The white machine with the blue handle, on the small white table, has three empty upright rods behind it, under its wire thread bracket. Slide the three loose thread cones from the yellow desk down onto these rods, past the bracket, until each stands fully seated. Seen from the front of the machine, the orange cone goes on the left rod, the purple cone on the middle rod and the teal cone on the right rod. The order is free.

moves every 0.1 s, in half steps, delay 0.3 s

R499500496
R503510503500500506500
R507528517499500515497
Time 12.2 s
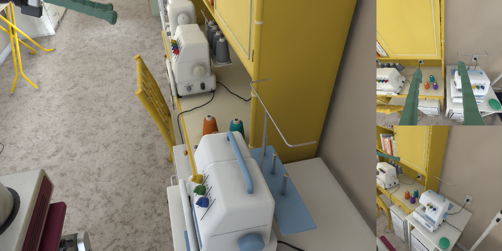C541 R452555411587545520529486405096e364486321

R513552529495502525500
R517576541494502535500
R516588545494502542500
R516596543495504544496
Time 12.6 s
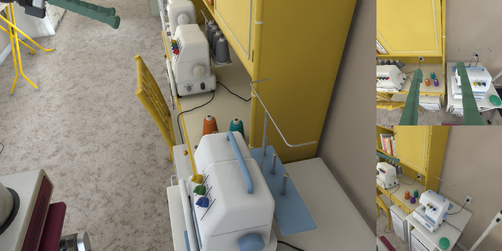C541 R452560414583552519530487405093e366485324

R517596541496504539500
R517596541496502533500
R517596541499502523500
R517596541502502512497
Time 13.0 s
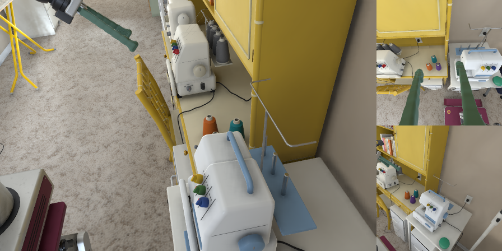C541 R456580424564575514529492405089e374486342

R519594540504502501500
R518594538505502494500
R518594538505502490500
R519592540507502487500
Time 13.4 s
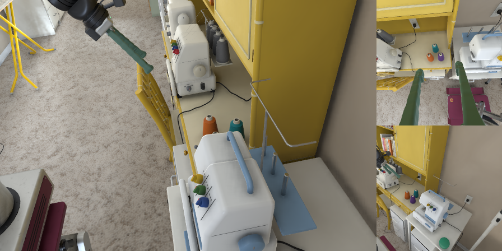C541 R460602434553584511528495404086e386491362

R519594540507500487500
R520596538507500487497
R520596538507502487500e457616635
R519596534504502486500e461624622
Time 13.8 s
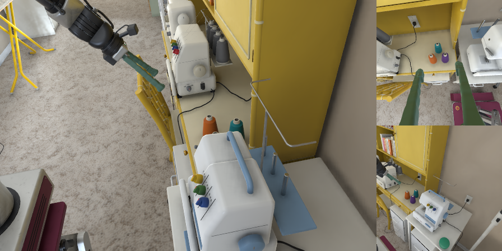C541 R464623443558580513526496403086e388502383

R522598531506502486500e491622597
R525594534508502485500e522614575
R534594533510502484500
R536590535510500484497
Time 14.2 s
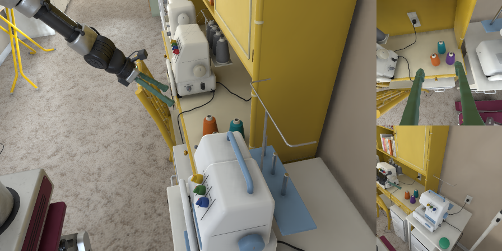C541 R469644452565575513524496403083e380523409

R539586532507500487500
R546578525506500492500
R545560517
R537538509503498497500
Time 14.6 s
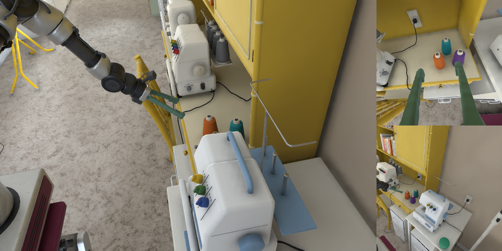C541 R477665460573567515521498402080e387544421

R521518502
R507506496
R502498493
hold
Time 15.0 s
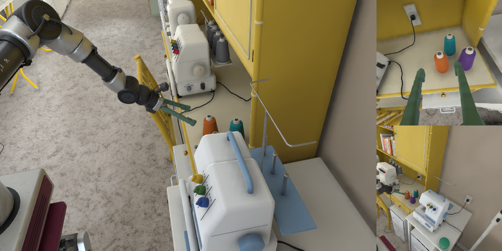C541 R485678465575565515521499402080e393561426

hold
hold
hold
R503496489
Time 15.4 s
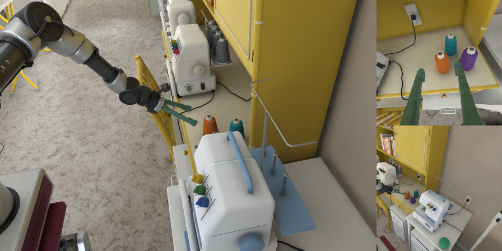C541 R486678465575564516521499402080e394562426

hold
hold
R502498487
R515502481
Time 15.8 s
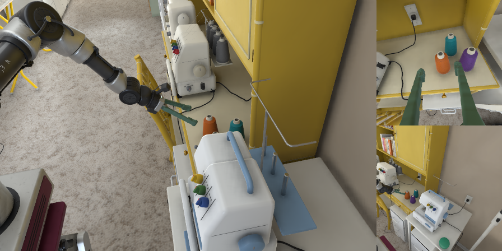C541 R486678465575564516521499402080e394562426

R532506475
R546520479
R551534488
R550540499
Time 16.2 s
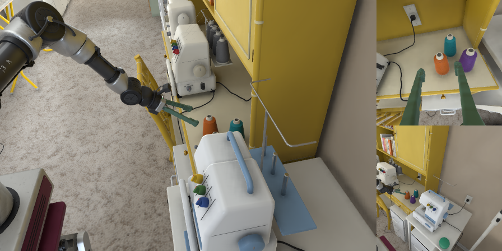C541 R488678464575564516521499402080e395562426

R546538500
R537530499
R528520495
R513510494
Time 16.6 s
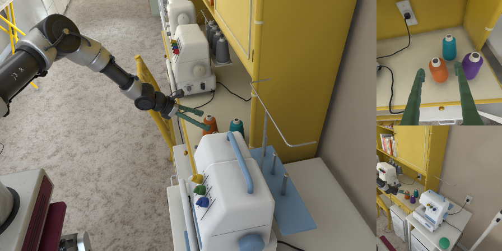C541 R499686464575564515521499402080e403570425

hold
hold
R496496489502500499460
R498496488502500499460
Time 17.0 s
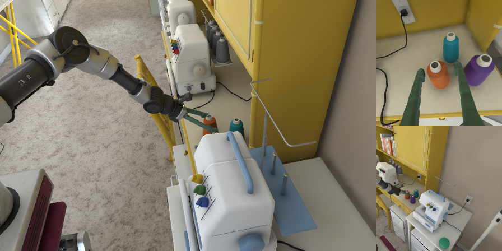C541 R504690465575565515521499402080e406579425

R498496488500500500460
R498498486500500500460
R498498488502498499490
R496498489502498499490
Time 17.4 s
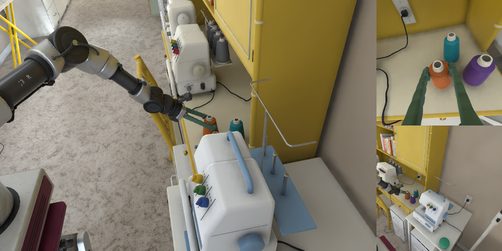C541 R504690465575565516521499402047e406579425

R498498488500500500490
hold
hold
hold
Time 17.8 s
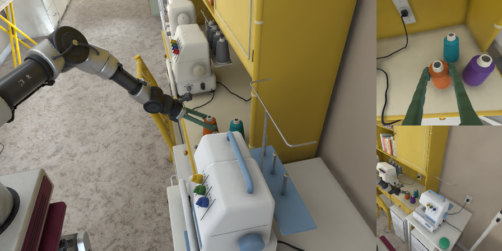C541 R504690465575565516521499402047e407579425

hold
R498476486
R498452486502500499500
R497422484502504499500e494448495
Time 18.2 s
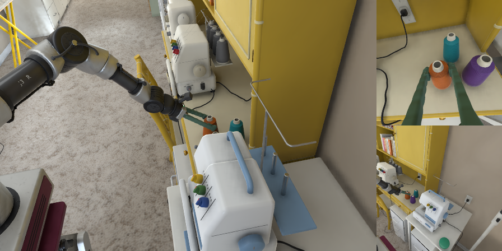C541 R504690465575565515521499402047e406579425

R497406476502510499500e491436492
R500398466500516500500e498430486
R501400456499522498500e513426475
R504406440499530498500
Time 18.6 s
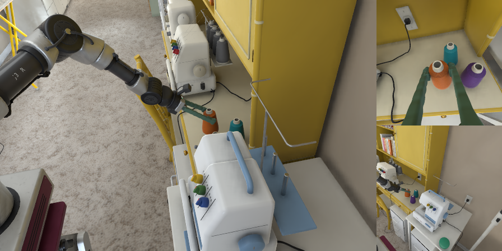C541 R504678465575565514519500402047e405571424

R510416426500534500500
R511426415500534500500
R513432408500534500500
R516438405500536500500
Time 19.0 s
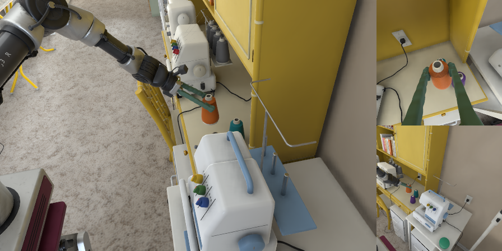C541 R505657455577564500500500400047e405551419

R519440402498536501500
R521442401498536501500
R524444402500536500500
R528446403500534500500
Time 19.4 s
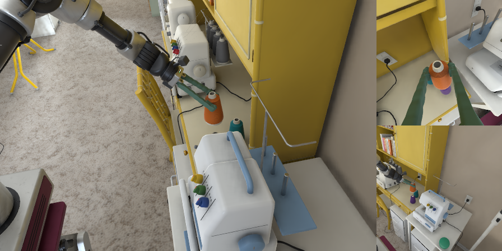C541 R507643436574564481475501403047e409538411

R535446405498534501500
R548448413498534501500
R562452424500534500500
R574458430500530500500
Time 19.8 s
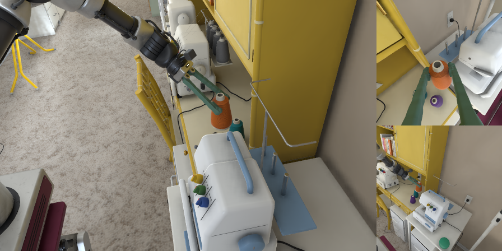C541 R513631416567565463451500413047e414529402

R579466437499524498500
R571476440499518498500
R558486446499510498500
R544492454499506498500
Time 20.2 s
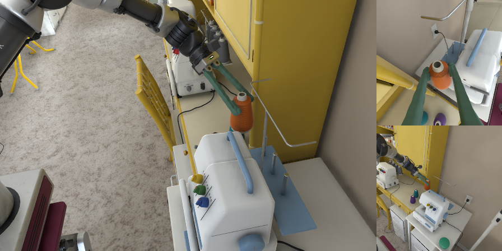C541 R527621400555565448432500427047e425530394

R531498465
R516500478
R506498492
hold
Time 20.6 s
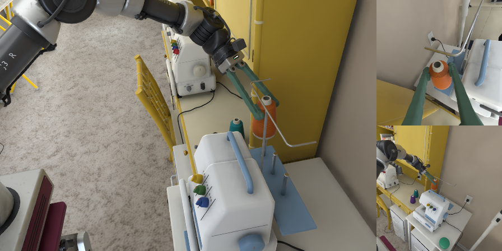C541 R538619389551565443426500433047e435536389

hold
hold
hold
hold
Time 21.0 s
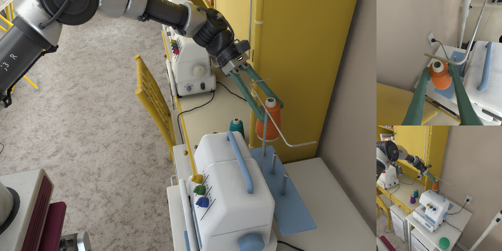C541 R540619388552564443426500433047e436537388

R499500496
hold
hold
hold
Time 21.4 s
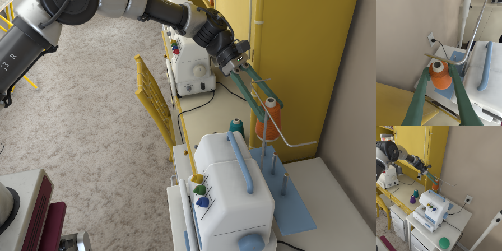C541 R540619388552564443426500433047e436537388

R499500498
R498502501
R497504503
R497506503
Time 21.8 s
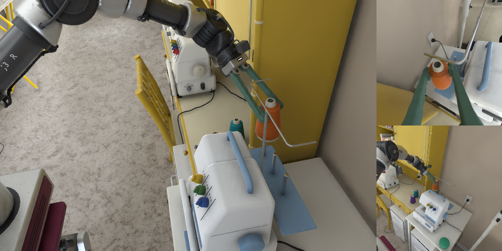C541 R540619388552564443426500433047e436537388

R499506503
R499506503
R499506503
R498508501
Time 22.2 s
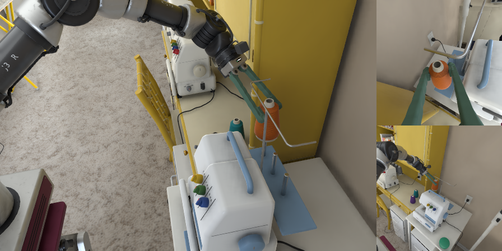C541 R539620389552564443426500433047e436537389

R499508498
R501508496
R501508496
R501508496
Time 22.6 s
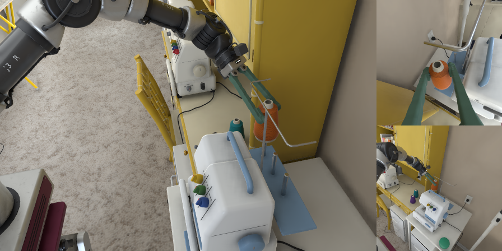C541 R539622390552564443426500433047e436539390

R499506496
hold
hold
hold
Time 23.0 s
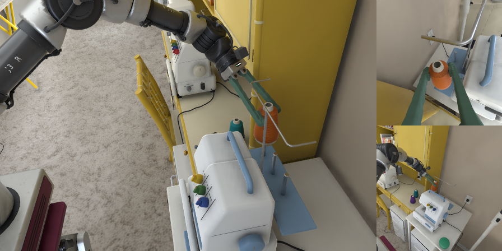C541 R539624390552564443426500433047e437540390

R501514496
R501530496
R501546497
R499554498
R499554498
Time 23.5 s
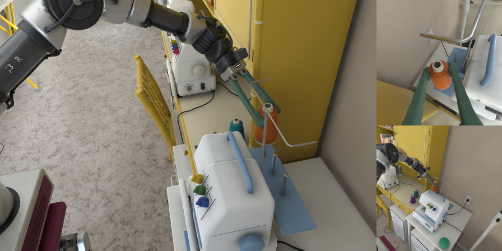C541 R539626390552564443426500433047e437541390

R499550496
R499538498
R499524498
R499510496
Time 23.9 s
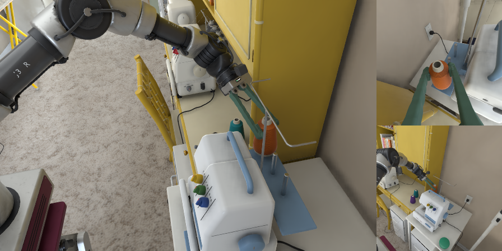C541 R539637390551564443426500433047e439547393

hold
hold
R499500496500500500500
hold
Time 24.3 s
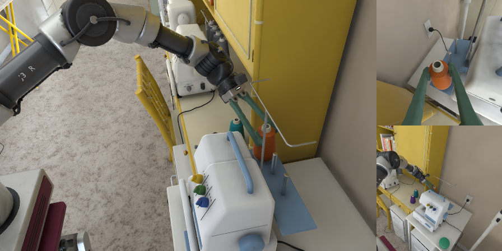C541 R539642390552564443426500432047e440551394

hold
hold
R499498496
hold
hold
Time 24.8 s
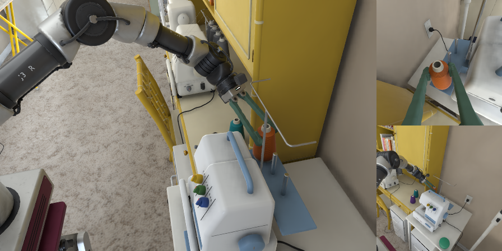C541 R539642390552564443426500432047e440551394

hold
R499498498500500500516
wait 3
R499496496
R492482502502500499500
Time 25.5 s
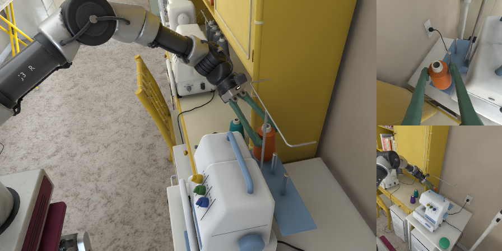C541 R539642390552564443426500433063e440551394

R485462511
R474434517503502501500
R465416515504506505503
R459412509509512510500
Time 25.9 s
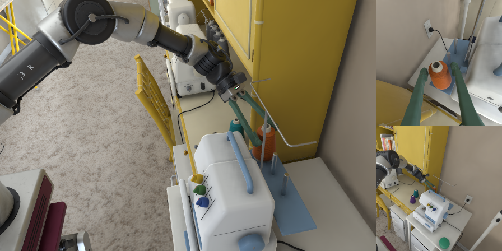C541 R538641391552564443426500432063e439549394

R453422502514520512503
R455452504517526514500
R460482513517530514500
R462504518519532515500
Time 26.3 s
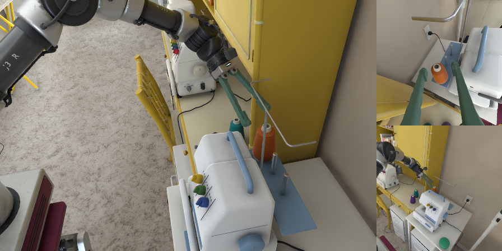C541 R531624395547568444423500436066e433537391

R466514517519530513503
R470518518520530510500
R473524519521530508500
R474528523521532508500
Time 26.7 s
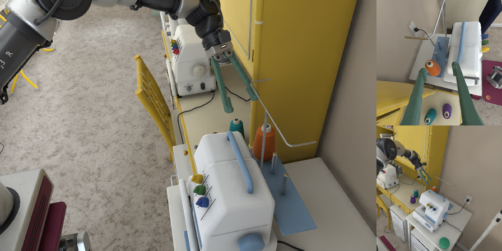C541 R522618398529579446412500453069e435534387

R476530524521532508500
R477530526523530505500
R477532528524530503503
R479532528523530501500
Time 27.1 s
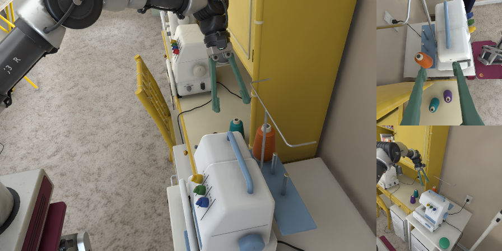C541 R516623404512588454403500475072e439538386

R480532529523530501500
R482532529523530501500
R482534529523530499504
R481536531524530497500
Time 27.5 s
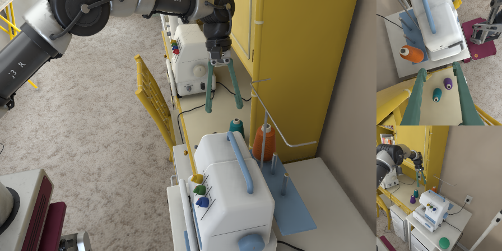C541 R511630410501595468400500498072e442540384

R481536533523530495500
R483538533523530495500
R485538532521530493500
R487542531520530491500
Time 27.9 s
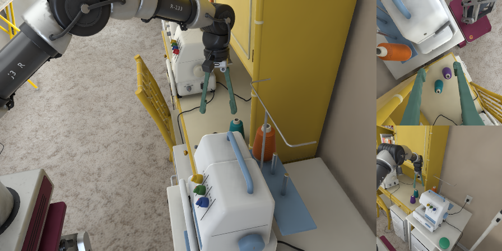C541 R507638418497599485402500521076e442538382

R488546535522528491503
R489556537522530489500
R493566536520528490504
R496580533516522491500
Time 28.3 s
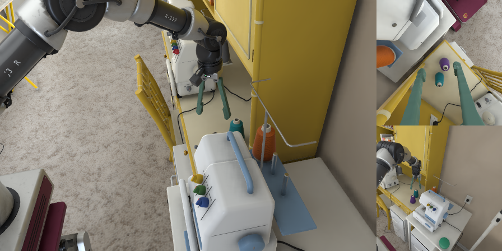C541 R504647426501600501410500543076e441536381

R502584527510516493500
R505566517506510494500
R504542507
R502518499
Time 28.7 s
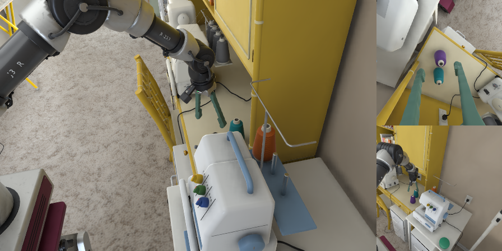C541 R502662434510599514421500561080e441540384

hold
hold
R499502496
R502514499
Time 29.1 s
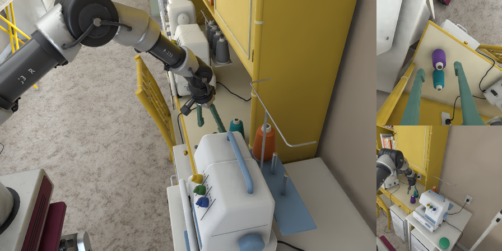C541 R503673437513598516424500564080e443547387

R504528501
R505544503
R506552506
R506556506
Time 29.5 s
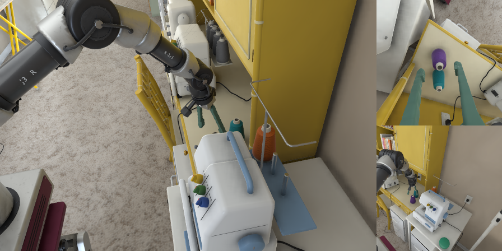C541 R503675438513598516423500564080e444548388

R508552506
R505542503
R503528501
R502512499
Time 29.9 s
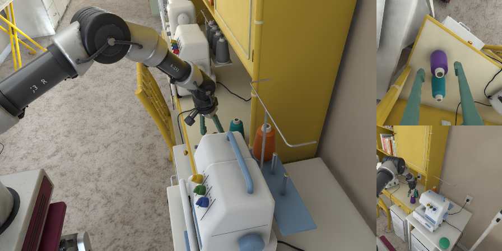C541 R505687440513598516423500564080e446558390

hold
hold
R499498496500500500460
R499500496500500500460
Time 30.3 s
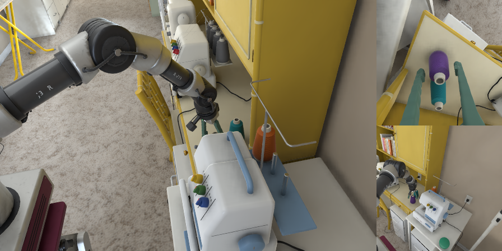C541 R505692441513598516423500564080e447564391

R501500496500500500460
R501498496501500502460
R499498496500500500490
R499498496500500500490
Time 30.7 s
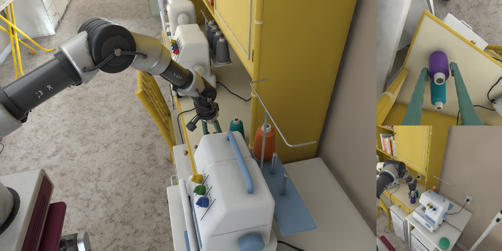C541 R505692440514598516423500564049e447564391

R499498498500500500490
hold
hold
hold
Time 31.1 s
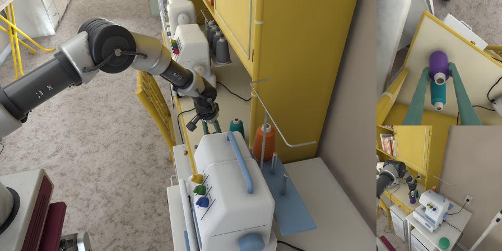C541 R505692440513598516423500564048e447564391

hold
hold
R501476496
R501452496
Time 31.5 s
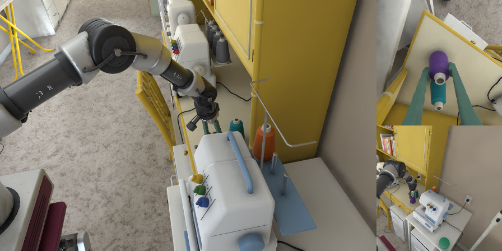C541 R505692441513598516423500564048e447564391

R501424491
R502406487
R505394482
R506394479
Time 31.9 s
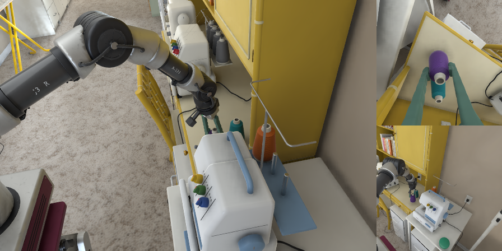C541 R505685440514598516423500564048e447560390

R507396475
R510394472501498502500
R509394470
R511396469
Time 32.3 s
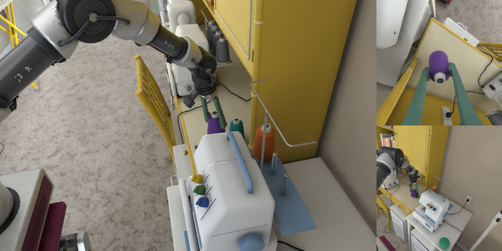C541 R507663437514598516423500564048e443544386

R511398467500498500500
R512398465
R511396463498498501500
R512398465
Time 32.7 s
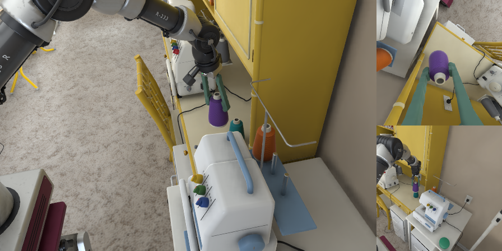C541 R509640431513598516423500563048e438530378

R514400464501498502500
R515400462501498502500
R514400460500498500500
R518398459500498500500
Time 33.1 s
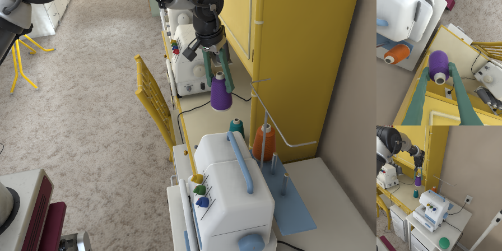C541 R511617424513598516422500562048e433519371

R518400459
R522406455500498500500
R529408451500496500500
R532412444500496500500
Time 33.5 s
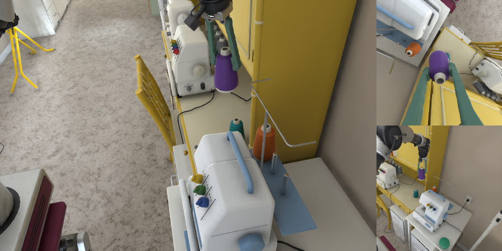C541 R515595416513598517421500561048e431513364

R542426434500496500500
R550442425500494500500
R556466417501492502500
R558490412501492502500
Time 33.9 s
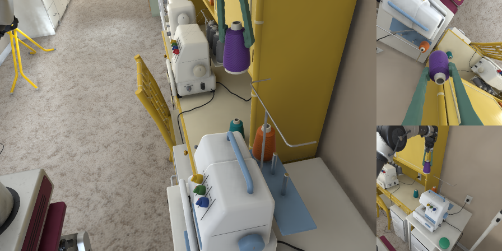C541 R521575405513598517419500559048e433513359

R555522415500488500500
R553548422499484498500
R545568437500478500500
R538582448500474500500
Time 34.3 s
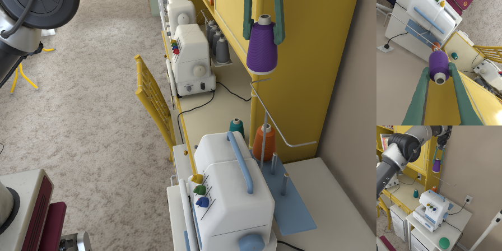C541 R533569387511598517416500554048e445523352

R530584468500470500500
R517576482499464498500
R508568493499462498500
R501558497500464500500
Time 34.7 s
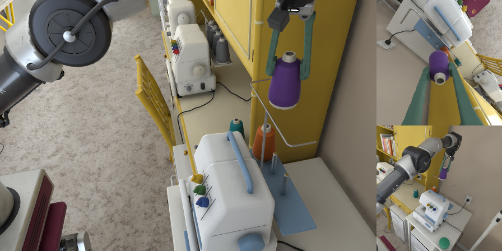C541 R542585374507598519407499538048e455534344

R495550497500464500500
R491544499502464499500
R487544498500462500500
R487550498500462500500
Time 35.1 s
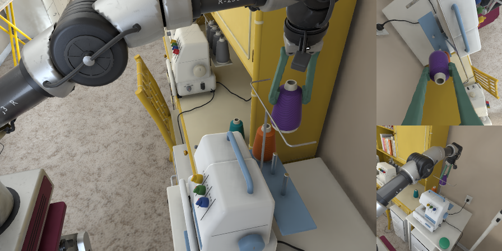C541 R543599373501598521401499510048e459542342

R489554499500468500500
R493556498500474500500
R497550497500486500500
R501540497
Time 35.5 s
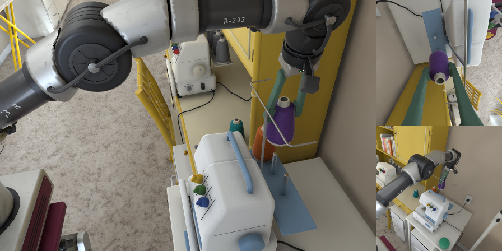C541 R540610374496598521402500482048e460544342

R501522497
hold
hold
hold
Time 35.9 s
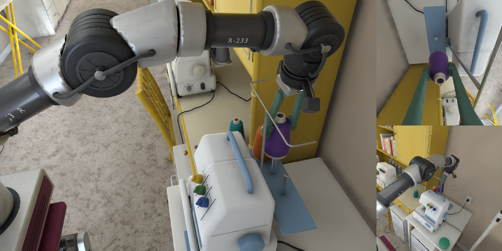C541 R540621374494598520404499473048e461546342

hold
R502502499
R503506501
R503510501
R503510501
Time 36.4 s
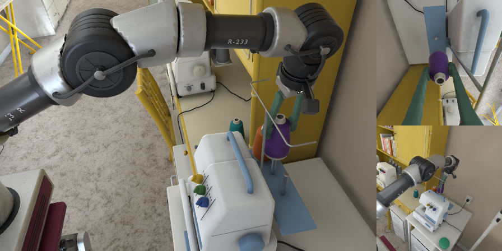C541 R540621374494598520404500473048e461546341

R502508499
R499508498
R499508498
R501508497
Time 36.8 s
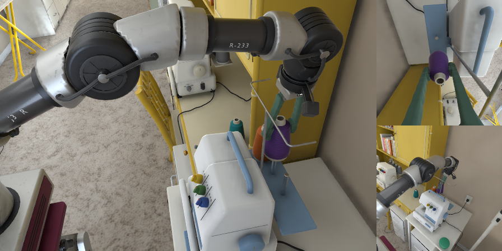C541 R540623374494598520404499473048e462548342

R501510497
R499508498
R499504498
hold
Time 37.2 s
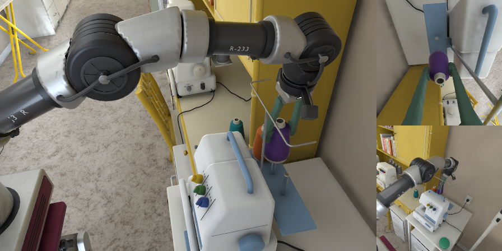C541 R540625375494598520404500473048e462548342

hold
R501512496
R501528496
R501546497
R499556498
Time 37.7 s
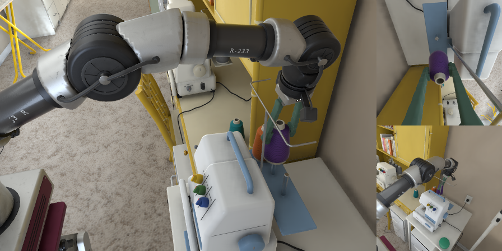C541 R540626375494598520404499473048e462549342

R499556498
R501548497
R501538497
R499524498
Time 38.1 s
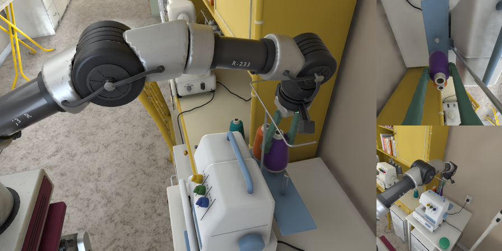C541 R540636375493598520404499473048e463552342

R499510498
hold
hold
R501498497
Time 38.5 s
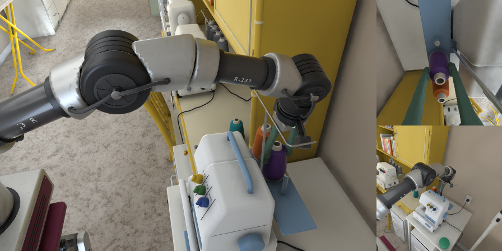C541 R540644375494598520404499473048e464555342

hold
hold
hold
R499500498500500500514
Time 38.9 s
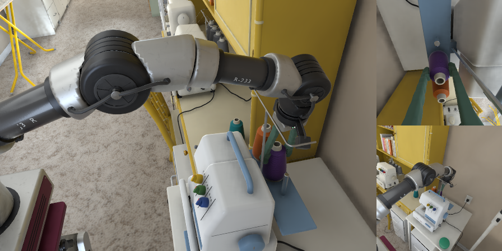C541 R540644375494598520404499473048e464555342

hold
hold
hold
R501492496
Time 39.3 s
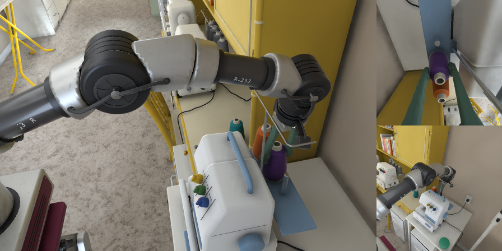C541 R540644375494598520404500473057e464555342

R500474494
R502448493499498498500
R505422496497496499500
R506412500491492497500
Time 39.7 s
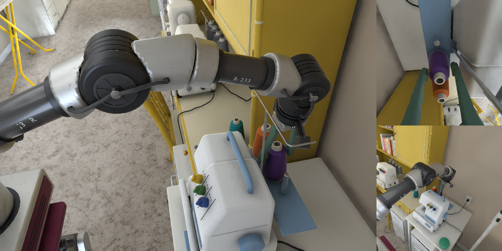C541 R540644374494598520404499473063e464555342

R509426510481484493500
R509442516477476493500
R511456513476474491500
R510464505477472488500
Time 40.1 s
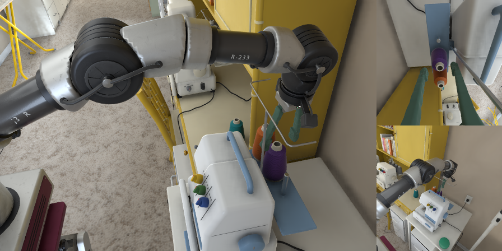C541 R541628374495599517405501470063e462550343

R507464502479470488500
R506458505482470489500
R506450506482470489500
R506438511484468488500
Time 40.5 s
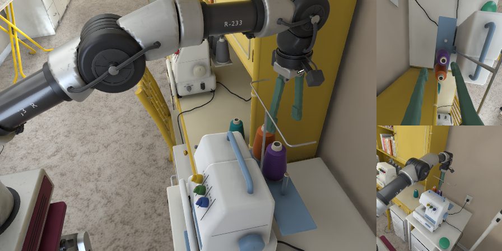C541 R544618377501600499412501452063e461551353

R498428521488466489500
R488422529493466490503
R471424534493466492500
R452430540493464492504
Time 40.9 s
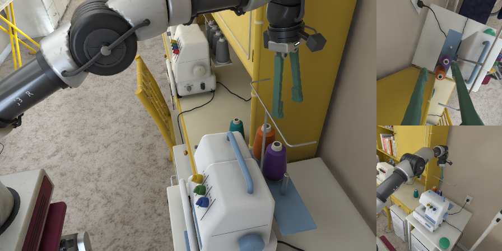C541 R545606380511599487426500432063e457546358

R430450545495466491500
R418478545498468492500
R415506548499468496500
R420528553499470496504
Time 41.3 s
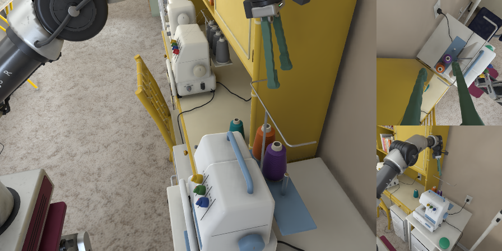C541 R540590388522596486447500415069e446529361

R430550556499472498500
R440564557499472498500
R452574555499474498500
R461580554499476498500
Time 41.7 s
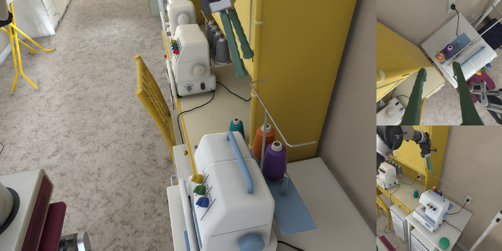C541 R522590400530595490469500405073e428510361

R467584555501476497500
R473586555501476497504
R479586553502478499500
R483588554502478499504
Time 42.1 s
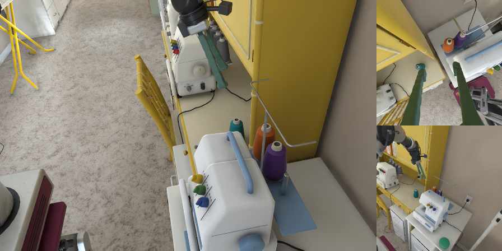C541 R511606413534594496489500401073e424508365

R485592553501478497500
R487592552501478497500
R492590553501480497500
R497590551501480497500
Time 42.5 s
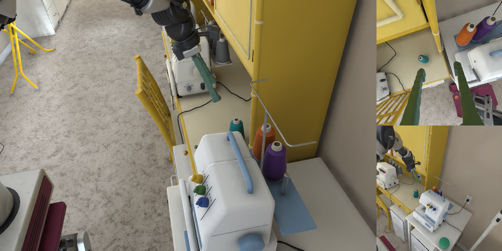C541 R506625426535594502506500400078e427515373

R504590551501480497503
R512590551503480497503
R526586548503482497500
R539580544503484497500
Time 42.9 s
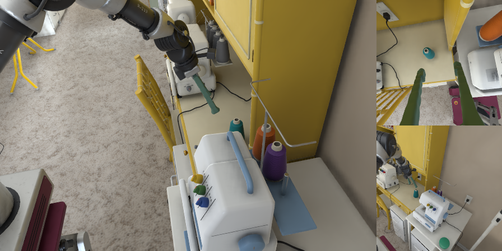C541 R504646438536593507522500402078e433527382

R556568537501488497500
R563552528501492497500
R555532516
R539516504
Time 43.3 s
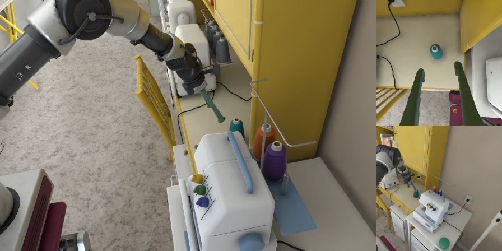C541 R509665449535593513535500406081e441545389

R520502498
hold
R501498496
hold
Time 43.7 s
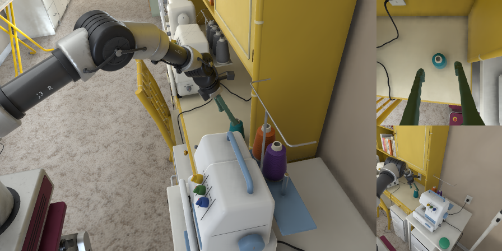C541 R520674454535592514538500408081e448562389

R501502497
R506514500
R511528501
R516542503
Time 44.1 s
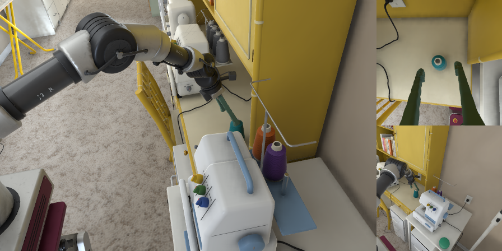C541 R521674454536592515538500408081e448562389

R518550505
R520552502
R517544501
R513536500
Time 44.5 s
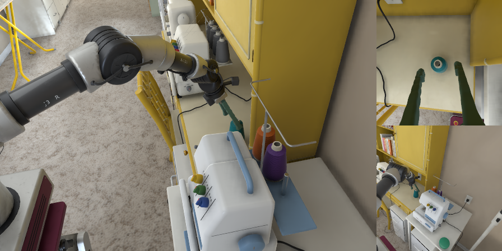C541 R524682455536592515538500408081e449570390

R506524500
hold
R498500494
hold
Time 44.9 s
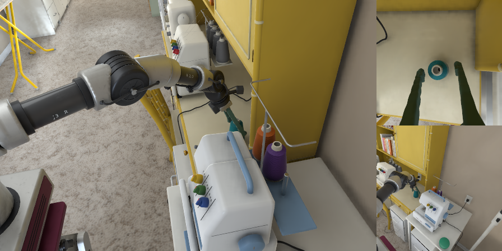C541 R528691457535592514538500408081e450585391

R496498495500498500460
R496498495500498500460
R496498493500500500460
R496496493500500500460
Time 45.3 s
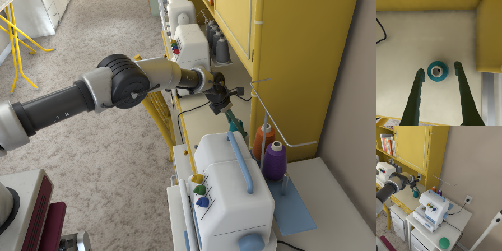C541 R528692457536592515539500408081e450588391

R496496495500500500490
R496496495502500499490
R496496495502500499490
hold
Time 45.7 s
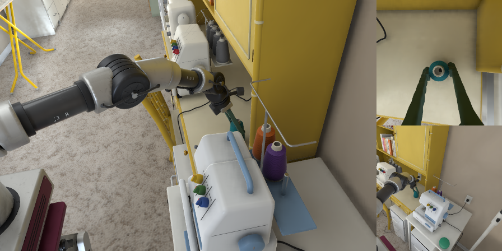C541 R528692457535592515539500408047e450588391

R496498495
hold
hold
hold
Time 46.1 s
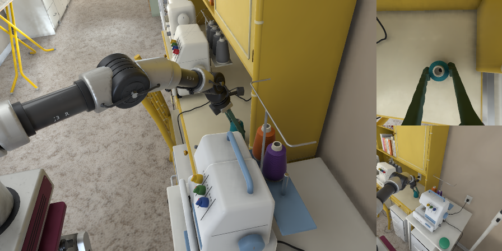C541 R528692457536592515539500408047e450587391

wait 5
R496474495
R494450495
R484426490500504500500
R469414481500506500500
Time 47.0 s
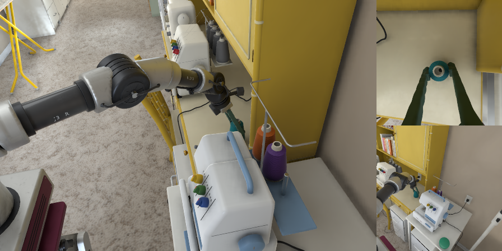C541 R528692457536592515539500408047e450588391

R454408475500508500500
R447410464499512503500
R451410459499516503500
R461408456499518503500
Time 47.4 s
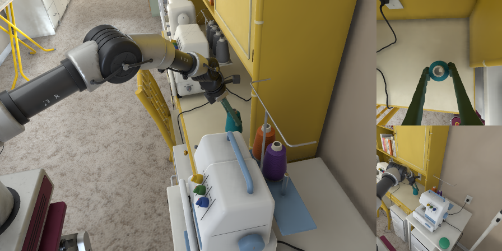C541 R524676455537592515536500407047e449569390

R473404454499518503500
R481402454499518503500
R489402453499520503500
R494402454498520501500
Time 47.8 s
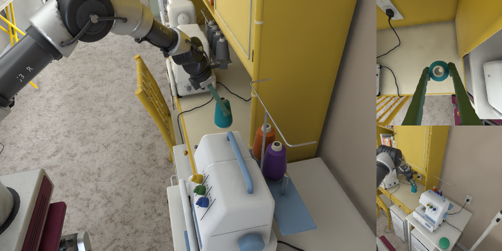C541 R514656446538592511525501403047e441543387

R498400453498520501500
R499400452499520503500
R503400451499520503500
R507402449500522500500
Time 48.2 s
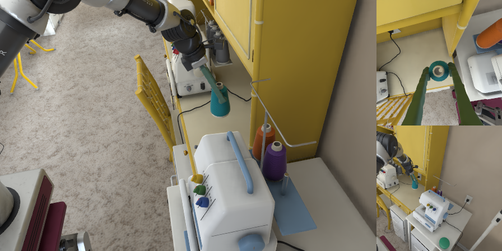C541 R511635437539592505511501401047e434526381

R509402449500522500500
R510402451498522501500
R511404450498522501500
R515402447500522500500
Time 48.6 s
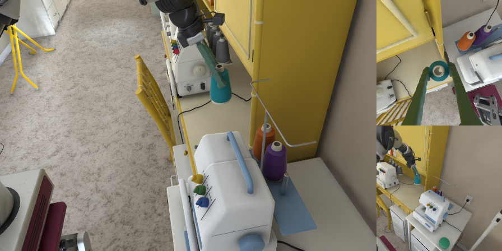C541 R512613427539592499495501400047e427515373

R520406443500522500500
R525410442501524502500
R534416441501526502500
R543426436498528501500
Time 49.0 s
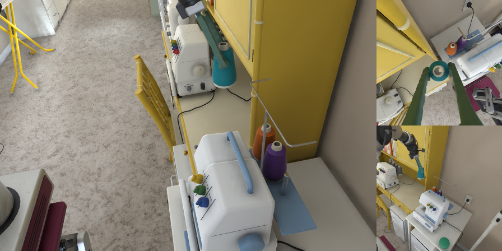C541 R514592416538592492479501402047e422508367

R551438429497530499500
R559452421499532498500
R564476417500532500500
R566494412500534500500
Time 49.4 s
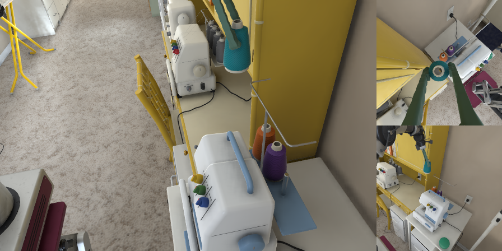C541 R522574403535592484459500409047e425509365

R561518415500534500500
R555538415497534499500
R545552418497534499500
R535562424500536500500
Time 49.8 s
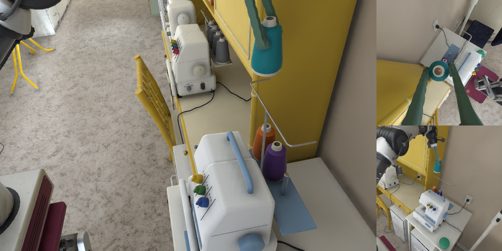C541 R536569385530592476437500422047e437519363

R524568431500538500500
R515572441500536500500
R504574446499536498500
R494576454499538498500
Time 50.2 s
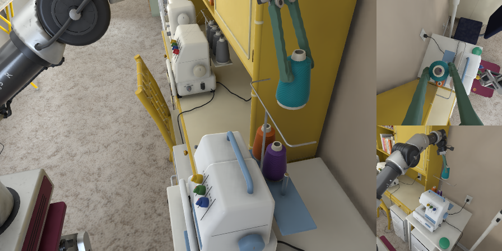C541 R545581368522592469419500442047e450534360

R485580461500538500500
R481586468500534500500
R485588480500528500500
R490578488500520500500
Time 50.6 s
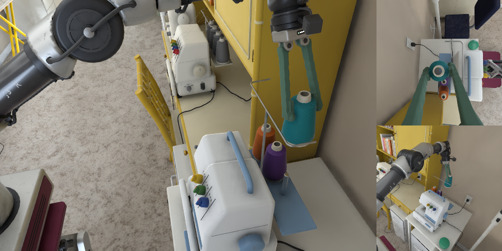C541 R545598358513592463405500468047e455540357

R496560495500510500500
R497544497
R497522497
hold
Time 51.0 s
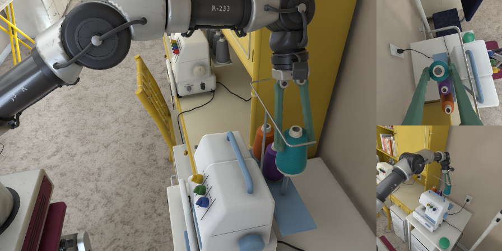C541 R543616354505592461401500486047e457544358

hold
hold
R500502500
R501504502
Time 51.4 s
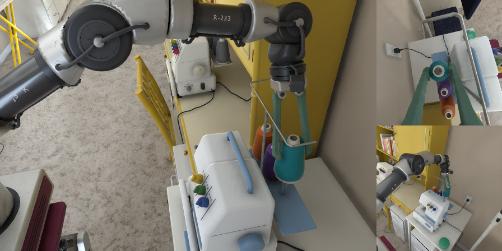C541 R542621354505592461401500487047e457545358

R501506504
R501504504
R501504502
R501506502
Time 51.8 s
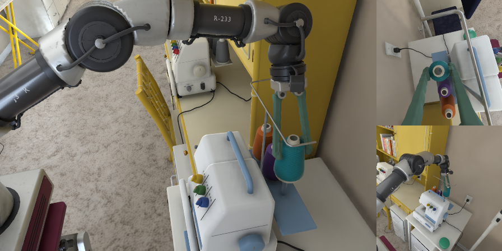C541 R543621355505592461401500486047e457546359

R500508500
R499508498
R499508498
R499510498
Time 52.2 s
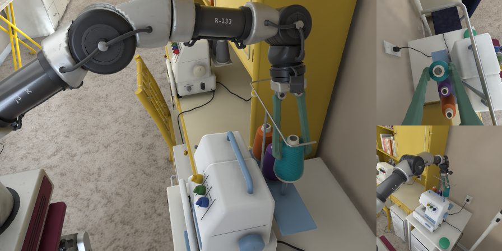C541 R543623356505592461401500487047e458547359

R499510498
R499508496
R499504496
hold
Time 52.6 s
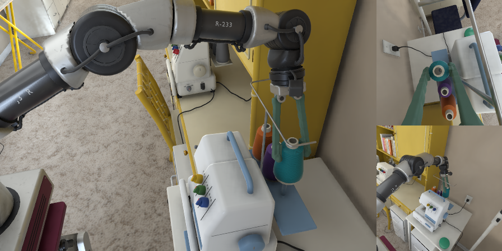C541 R543625356505592461401500487047e458548359

hold
hold
hold
R499500496
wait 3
R499514498
R499530498
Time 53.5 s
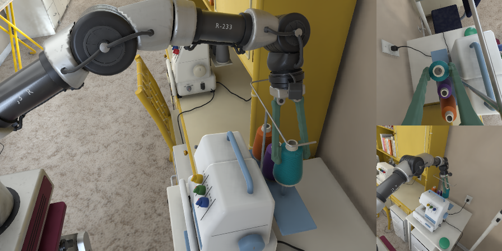C541 R543626356505592461401500486047e458548359

R499546498
R501552497
R499556498
R499552498
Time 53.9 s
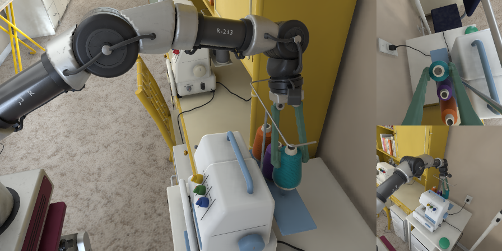C541 R543631356505592461401500487047e458549360

R499538496
R499522498
R499510498
hold
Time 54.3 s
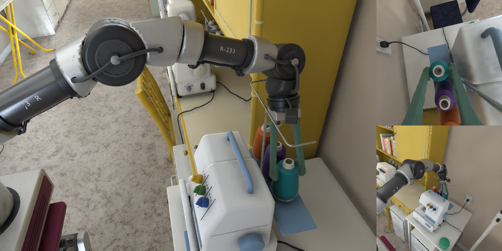C541 R543642356505592461401500487047e460555361

hold
R499498498
hold
hold
hold
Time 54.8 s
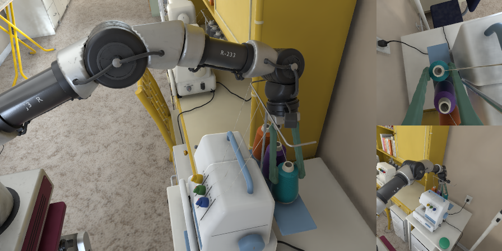C541 R543644356505592461401500486047e461556361

R499500496500500500515
hold
hold
hold
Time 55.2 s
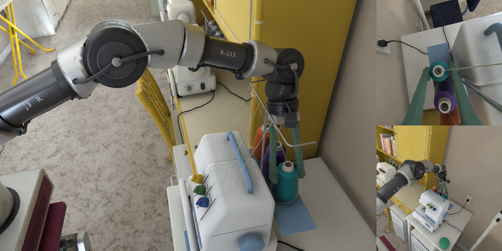C541 R543644356505592461401500486047e460556361

hold
R500486500
R499466504
R506440506501496502500
R517418507501492502500
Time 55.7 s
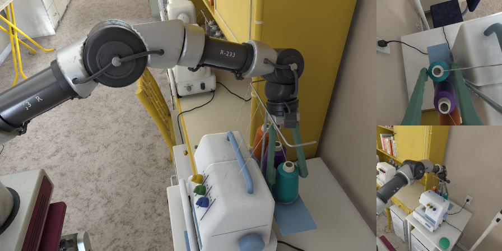C541 R543644356505592461401500486062e460555361

R523408505500486500500
R525402507500476500500
R521396508500470500500
R516396510497468499503
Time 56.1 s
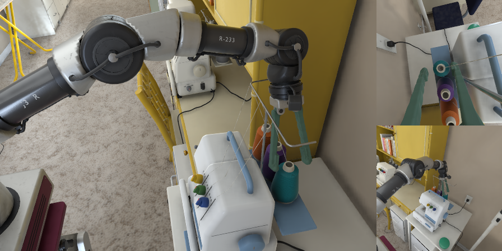C541 R545632358506592461401500483062e460553360

R506398513497466499503
R494398514500468500506
R476408512501470502500
R454426508501472502500
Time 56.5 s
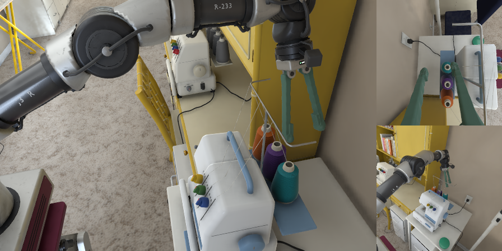C541 R550609360515592463407500463063e458548359

R439438507502474499507
R425448503502476499500
R426458498501478502504
R444470495501482502500
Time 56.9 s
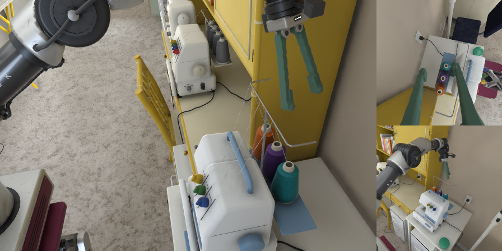C541 R545589364523592468418500442069e448530358

R465480496501488502500
hold
R497498499
R501502497501500502500
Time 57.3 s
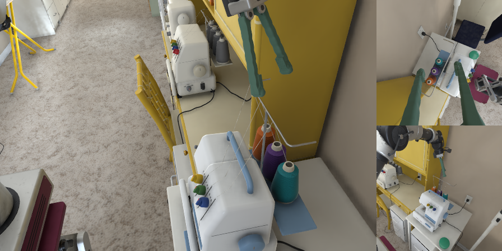C541 R530580364529592472429501429080e431509354

hold
hold
hold
hold
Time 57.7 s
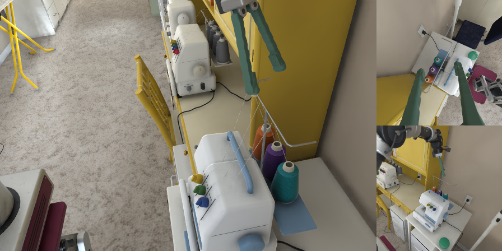C541 R528579365528592473431500428080e429507353

hold
hold
hold
hold
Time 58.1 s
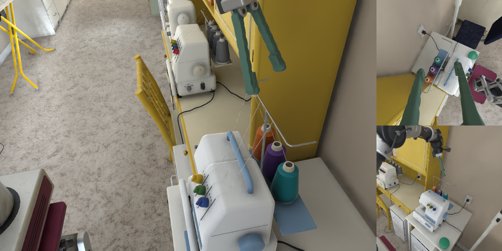C541 R528579365528592473431500428080e429508353

hold
hold
hold
hold
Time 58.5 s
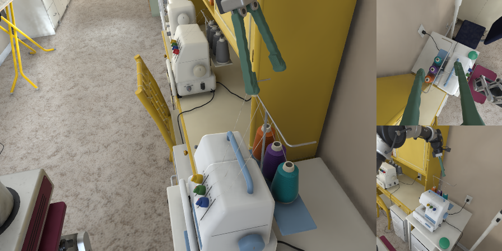C541 R528579365528592473431500428080e429508353

hold
hold
hold
hold
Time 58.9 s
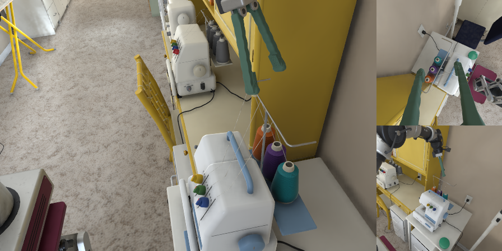C541 R528579365528592473431500428080e429508353

done
